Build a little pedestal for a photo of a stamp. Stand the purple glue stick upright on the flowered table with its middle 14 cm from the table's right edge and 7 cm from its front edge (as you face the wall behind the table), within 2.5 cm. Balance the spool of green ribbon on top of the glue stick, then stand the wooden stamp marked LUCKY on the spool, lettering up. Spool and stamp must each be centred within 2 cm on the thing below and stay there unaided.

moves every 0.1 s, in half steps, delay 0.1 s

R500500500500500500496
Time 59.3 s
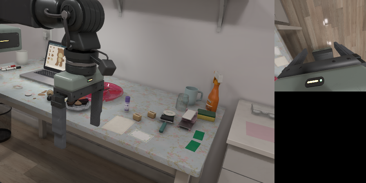C520 R473576368500600500454500411110e453509381

R498500506498500500500
R493500518496502500492
R486498541490504500500
R481498563486506499496
R478496587480506497500
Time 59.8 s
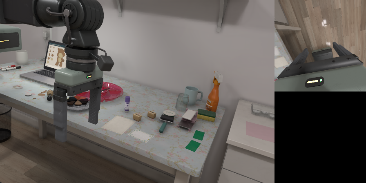C520 R471576374500600495452495412098e451509388

R476492603476506495496
R501490608476504491500
R537488605478500489496
R560486601479496487500
R564486601483494485496
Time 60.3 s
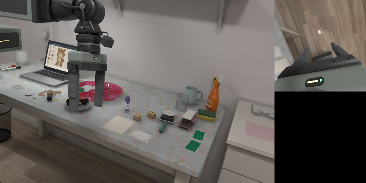C520 R475573404508595471449479417090e446509429

R559484606485494485500
R555484610487492485496
R549484612489490482500
R543484614493488482500
R535484617493488482500
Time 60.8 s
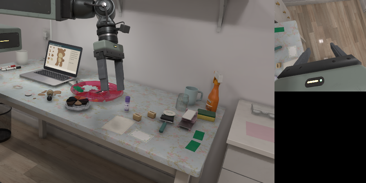C520 R488569430523589461451476416082e448509453

R531482619495488482500
R525482621495488482500
R519482621497488482497
R513480622499486482500
R507480622501486480500
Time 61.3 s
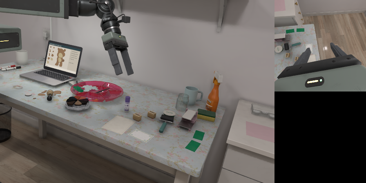C520 R495563467543581460457479412082e443509486

R501480622501486480500
R499478622501486482500
R493478622503486482500
R487476623505486480500
R483476621507486480500
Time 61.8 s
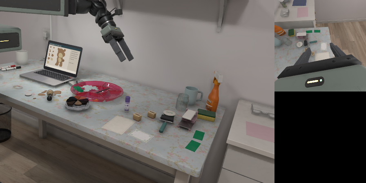C520 R494557500562572468466488407079e432509509

R479474621507486480500
R477476611507486482500
R476478595507488484500
R481482571507490488500
R488488547506494492500
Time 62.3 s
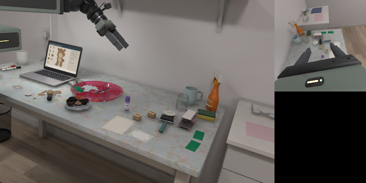C520 R488551528575563479475498403079e420509525

R495494524
hold
hold
hold
hold
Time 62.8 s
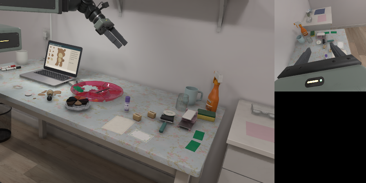C520 R488550531576562481476500403079e418509527

hold
R500504500
R500512500e498514498
R500522500e498524498
R500530500e498532498
R500538500e500538498
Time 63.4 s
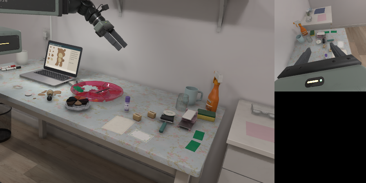C520 R488555531576562481476500403079e418513527

R500546500e502542498
R500554500e504544496
R500556500e504544496
R500554500e502544498
R500548500500500496500e500544498
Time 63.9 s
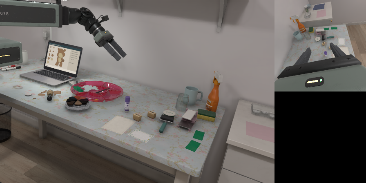C520 R488568531575563481476500403079e419526527

R500550500e500544498
R500550500e500544498
R500548498e500544498
R500548498e500544498
R500548500e500544500
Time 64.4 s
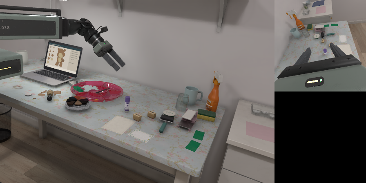C520 R488580530576563481476500403079e419538527

R500550502e500544500
R500550500e500544500
R500550500e500544498
R500548500e500544498
R500550500e500544498
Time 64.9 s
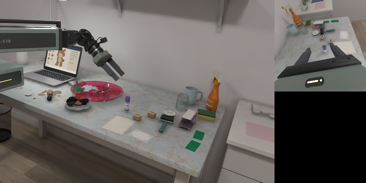C520 R488592531575563481476500403079e419548527

R500550500e500544498
R500548500e500544500
R500548500e500544500
R500548500e500544498
R500550500e500544498
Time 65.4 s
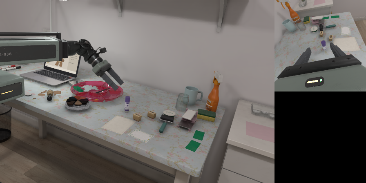C520 R488604531576563481476500403079e419561527

R500550500e500544498
R500550500e500544498
R500548500e500544498
R500542500e498544498
R500536500e494542500
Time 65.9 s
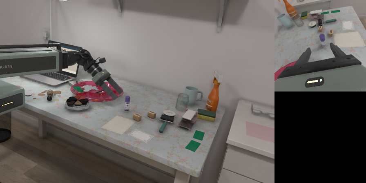C520 R488617531576562481476500403079e419576527

R498526500e496530500
R500516500e498516498
hold
hold
hold
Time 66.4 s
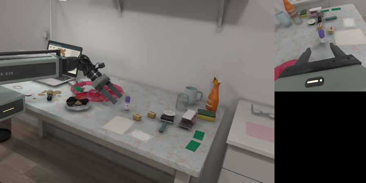C520 R488621531577562481476500403079e418580527

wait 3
R508506494500500502491
R519512485502500506500
R535520476502500510500
R543524470503500514500
R547526472503500514480
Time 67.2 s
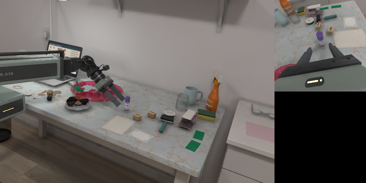C520 R494625526572567482476500403070e427580523

R543522478503500512500
R533518487502500510500
R524514493502500508500
R512506497
R504502498
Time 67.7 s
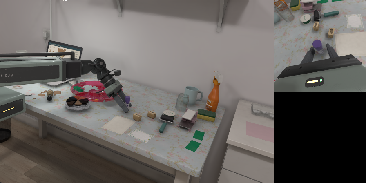C520 R502630523566574483476500403050e438580520

hold
R500500500500500500471
hold
hold
hold
hold
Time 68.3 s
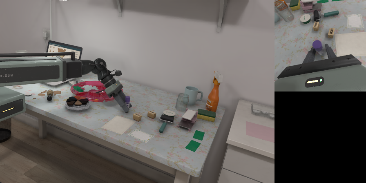C520 R502630522566574484476500403026e438580520

R500500500500500500496
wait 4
R502490500500500494500
R504476498497500486500
R508458492493500476500
R513444483493500470500
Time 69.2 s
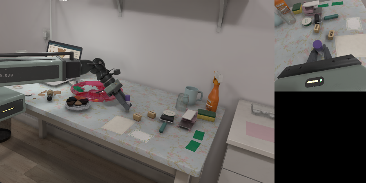C520 R503625522572567482476500403023e435580520

R519448477495500472500
R519462473495500480500
R513480481
hold
hold
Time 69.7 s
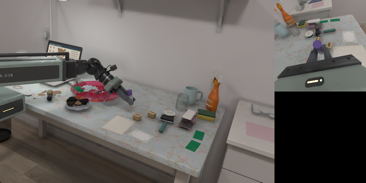C520 R507617517581555480476500403023e432580517

hold
R508500490500498500500
R517500475
R532500451500496500500
R545500430500492500500
R556498411500490500500
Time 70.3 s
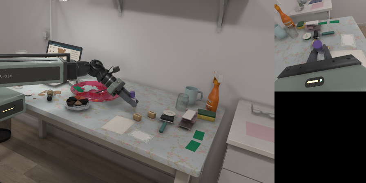C520 R514617507582555483479500402023e437580507

R562498403500492498500
R566498399500492498500
R566498397500490500500
R566498397500490500500
R566498399498492500500
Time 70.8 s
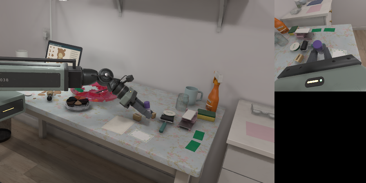C520 R531617480583555491489500401023e452580481

R566498399498492498500
R566498399500492500500
R564504399500492502500
R558512409500492506500
R537530436501494516500
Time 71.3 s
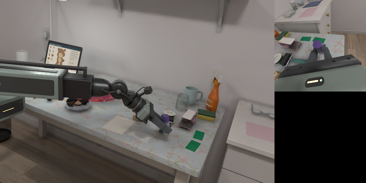C520 R548618453582557498497500400023e469580455

R517542467499496522500
R503536488499498520500
R500526496499500514500
R498514500500502508500
hold
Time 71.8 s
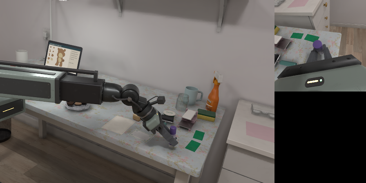C520 R551626449573568499498500400023e477580450

hold
hold
R496504502500498502500
R492508504500498504500
R492512504500500506500
R494514502498500508500
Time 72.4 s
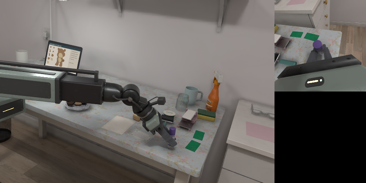C520 R549627449571570499499500400023e477580451

R496512502498500508500
R498510500500500506540
R500506500500500504540
R500502500500500500540
R500500500500500500540
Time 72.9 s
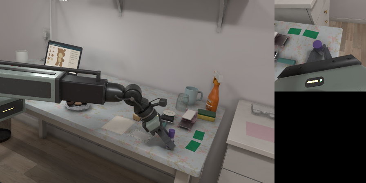C520 R549630450567574499499500400023e479580451

R500500500500500500512
hold
hold
hold
hold
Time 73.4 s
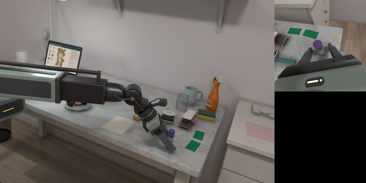C520 R549630450567574499499500400065e479580451

hold
hold
R490494500500500496514
R476486499500500492500
R456476500501500486500
R440466503501498480516
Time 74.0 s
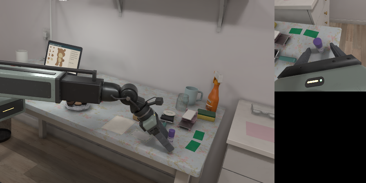C520 R544627450572570499499500400079e471580451

R432460513499494478500
R441462529499488478500
R474472553501476484500
R507484576502466492500
R528492587502462496500
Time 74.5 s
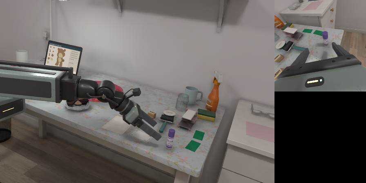C520 R533619461581558513516500401095e455580453

R532494593502458498500
R534496599502458498500
R537498605500458500500
R537502613500458502500
R537506615500460502500
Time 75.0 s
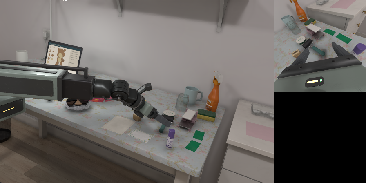C520 R542618485572557539548500412095e467580457

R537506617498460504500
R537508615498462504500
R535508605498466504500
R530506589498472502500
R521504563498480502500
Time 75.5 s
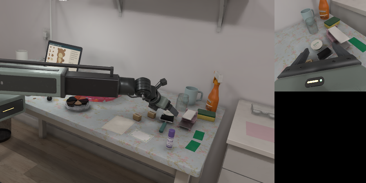C520 R551620514554560559574500433095e489580471

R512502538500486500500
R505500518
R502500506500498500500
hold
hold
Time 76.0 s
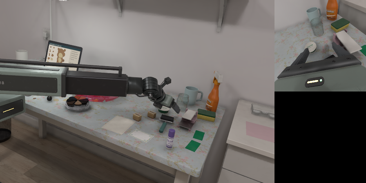C520 R554621521548560563579500439095e497581476

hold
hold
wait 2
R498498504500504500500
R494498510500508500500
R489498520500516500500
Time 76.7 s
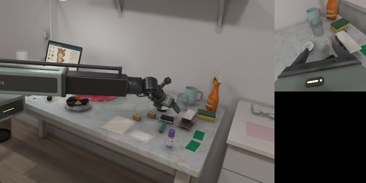C520 R553621522550560562578500438095e495581478

R485498529500524500500
R482500537498530502500
R482500539498532502500
R482500539500532500500
R480500537500530500500
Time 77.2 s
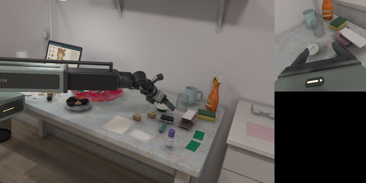C520 R549621531563561548560500420095e482580495

R481500535500528498500
R483498533500526498500
R487498525502520500500
R491498514502512500500
R496500506500506500500
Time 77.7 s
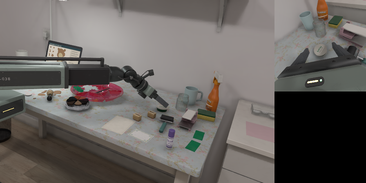C520 R545621538572560533542500409095e474580507

hold
hold
hold
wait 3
R506508502498500504500
R512516505496500510487
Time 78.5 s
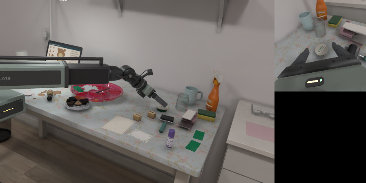C520 R545621539573561531539500408095e473580509

R518528507495500514500
R520534509493500518500
R516534507491500518500
R508528504493500516500
R504522502495500514500
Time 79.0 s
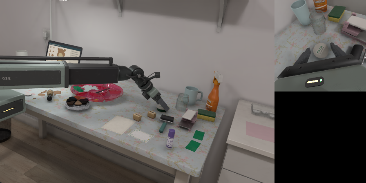C520 R549629541563573527539500408082e485580514

R502518500496500510500
hold
R500502500
hold
R500500500500500500479
hold
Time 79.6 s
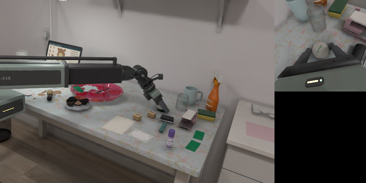C520 R550631541559577525539500408082e487580515

hold
hold
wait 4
R500496500
R500484500e498486500
R500468500e498468500
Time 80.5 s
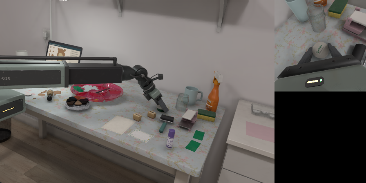C520 R550631541559577525539500408063e487579515

R500452500e496458500
R500442500e492456498
R500444500e492456498
R500448500e496456500
R500448500e496456500
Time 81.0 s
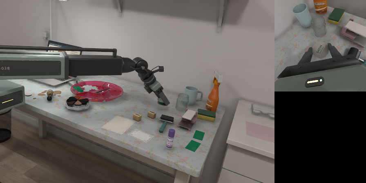C520 R550619541560576526539500408063e486567515

R500452500e500456500
R500464500e506460504
hold
hold
hold
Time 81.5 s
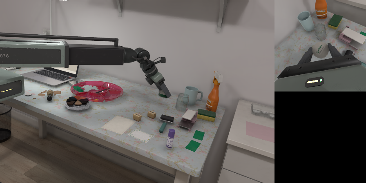C520 R550610541559577525539500408063e487559515

R499498488500502498500
R499494470502504496500
R498490444502506494500
R499486422504510492500
R498482398504514490500
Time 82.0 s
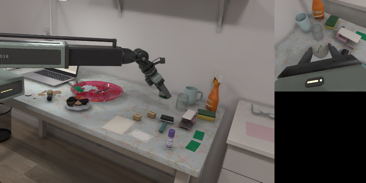C520 R549609533562574524536500407063e484559506

R497480386503516488500
R497480380504516490500
R497484380502516490500
R497488378500516494500
R497492378500516496500
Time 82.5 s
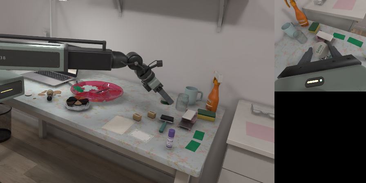C520 R548604501572567517522500403063e476559483

R495496378500516498500
R495502380500516500500
R495506380498518504500
R495508380498518504500
R493508390498514504500
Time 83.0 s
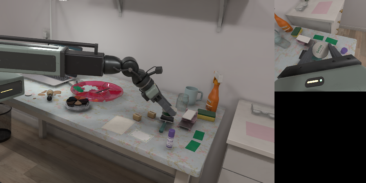C520 R547604468573568506508500400063e473559461

R494508408498512504500
R497506436500510504500
R498502460500506502500
R499500480
R498500496498502500500
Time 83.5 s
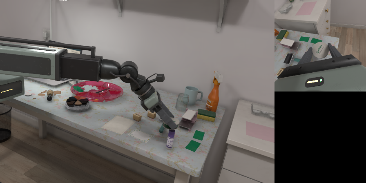C520 R546606450572570500500501400063e473559451

hold
R500500502
R502500500
R508506500500500504500
R514512499500500508500
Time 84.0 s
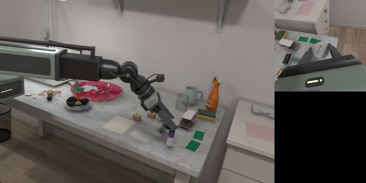C520 R546606449571570499499500400063e474559451

R514516501500500510500
R508516502500500510500
R502514500500500510500
R500512500500500508525
hold
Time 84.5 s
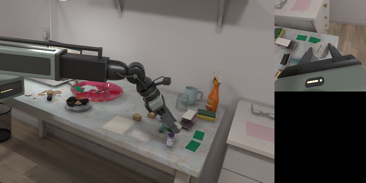C520 R548610449566576499499500400063e480559451

hold
hold
hold
hold
hold
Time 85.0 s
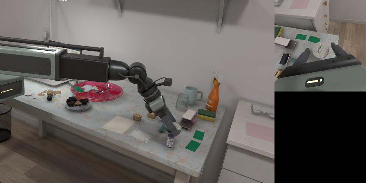C520 R548610450564577499499500400088e481559451

hold
R496492500500500496500
R492484500500500490500
R486470499499500482500
R482460503501498476500
R471456517501492474500
R462458536501482478500
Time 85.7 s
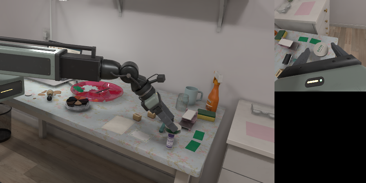C520 R545604450575567500500500400088e468559451

R455472560501470486500
R451488578500462494500
R448496588500458498500
R448498588500456500500
R448498588502456500500
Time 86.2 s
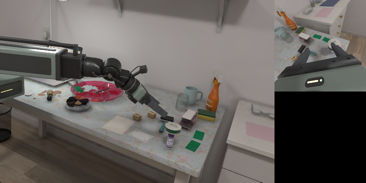C520 R532599469577559524531499405088e455559453

R446498588502456500482
R444498589500456500500
R446500586500456500500
R449500580502460502500
R457498568502464502500
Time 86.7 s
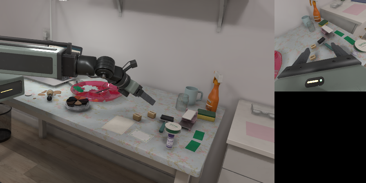C520 R517598492562559552565499424083e451559457

R468498549500474500500
R479500531500484500500
R491500514500492502500
hold
hold
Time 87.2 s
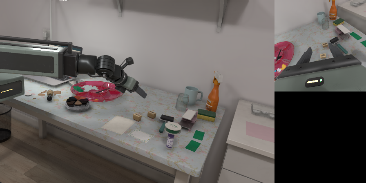C520 R511598502552559562577500436070e451559459

hold
R500502500
R500514500e500516498
R500532500e500532498
R500548498e502542500
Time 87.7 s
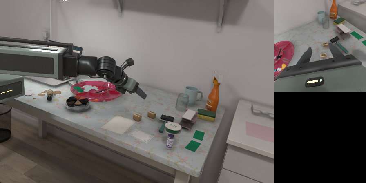C520 R511602502552559562577500436070e452562459

R500556500e504544502
R500556500e504544502
R500550500e502544500
R500548500e502544500
R500548500e502544500
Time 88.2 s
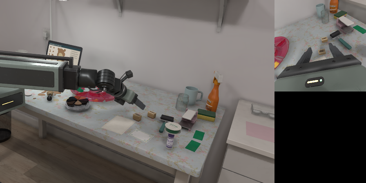C520 R511614502551560561577500436070e452572460

R500540500e500544498
R500526500e498534496
hold
hold
hold
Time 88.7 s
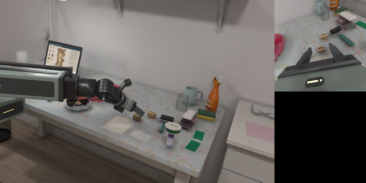C520 R511621502552559562577500436070e452581459

hold
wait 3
R504506506498500502500
R511514512494500504488
R515524519490500508500
R517532523486502511500
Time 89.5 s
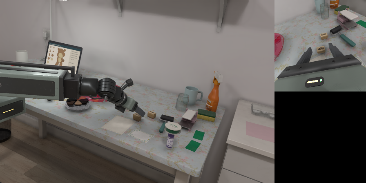C520 R512623504550562560577500436069e453581461

R513532517486502511500
R506526510488500511500
R502520504490500508500
R502516502492500506500
hold
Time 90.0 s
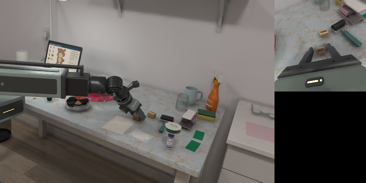C520 R515630507544573552576500435058e461581469

hold
hold
R500500500500500500477
hold
hold
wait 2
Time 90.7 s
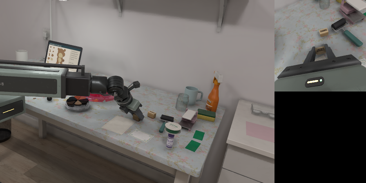C520 R515631507544573552576500435037e461581469

R500500500500500500496
R500500500500500500496
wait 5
R500496500
R500484500e500486500
R500470500e500470500
R500456500e498460498
R500444500e494456494
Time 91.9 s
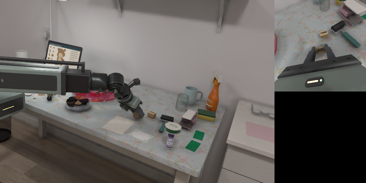C520 R515625507544573552576500436037e461576469

R500442500e494456494
R500446500e496456496
R500448500e498456498
R500448500e498456498
R500450500e498456500
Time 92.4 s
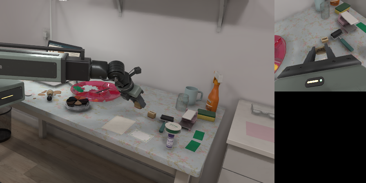C520 R515611507545572553576500436037e461563469

R500456500e500456502
R500466500e504460504
R500482500e502478502
hold
R500500500
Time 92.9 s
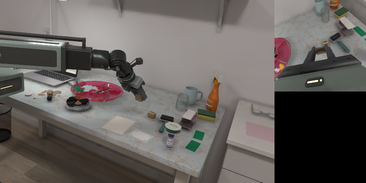C520 R515604507544573552576500436037e461555469

hold
hold
R506498492500504498500
R511494480502508498500
R520490463506516496500
R532484445506526494500
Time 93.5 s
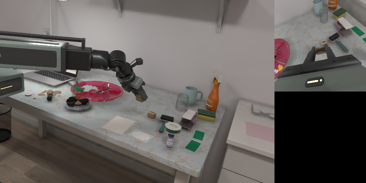C520 R517604504547572551574500432037e461555466

R541482430506532492500
R547482420506536492500
R550484414506540492500
R550486410504540494500
R550490410502540494500
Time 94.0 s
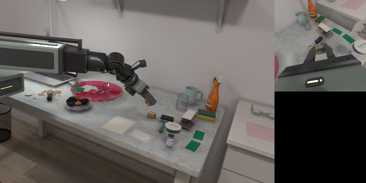C520 R527600486564566539552500414037e460555459

R548494408500542496500
R548500408500542500500
R546504410498540502500
R541504418498536502500
R533504431498532502500
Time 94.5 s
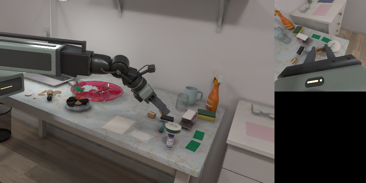C520 R541599459575565511514500401037e467555452

R524504451498522502500
R515504471498514502500
R505502488
R502500496500502500500
hold
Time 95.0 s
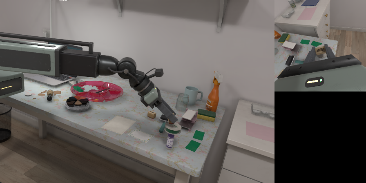C520 R546600449575566499499500400037e471555451

hold
R506504502500500502500
R514510503500500506500
R514516503500500510500
R508518502501500512500
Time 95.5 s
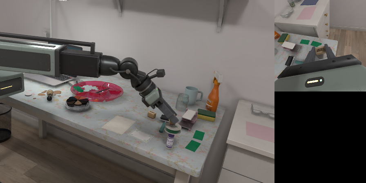C520 R547601450573568499499500400037e474555451

R502516500500500510500
R500512500500500508532
hold
hold
hold
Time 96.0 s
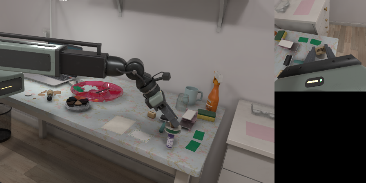C520 R548604450568573499499500400037e478555451

R500500500
hold
hold
hold
R488496501500500498540
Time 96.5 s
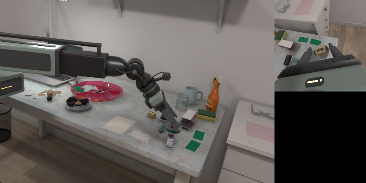C520 R548605450568573499499500400069e478555451

R472490501500500494540
R448480500499500488511
R428474499499500484500
R418472500499500484500
R420472501499500484500
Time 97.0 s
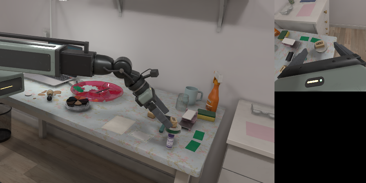C520 R538601450574568499499500400109e464555451

R440478501499500488500
R466488499500500494500
R488496501
hold
R500500500500500500500
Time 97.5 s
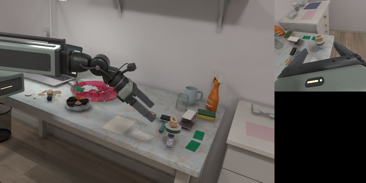C520 R524596450579561499499500400110e447555452

hold
hold
hold
hold
hold
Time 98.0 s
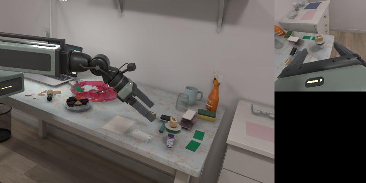C520 R524596450579561499499500400110e447555451

hold
hold
hold
hold
hold
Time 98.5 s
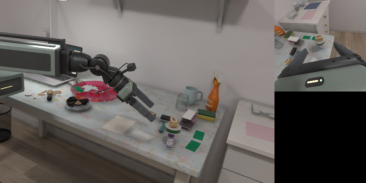C520 R524596450579561499499500400110e447555451

done
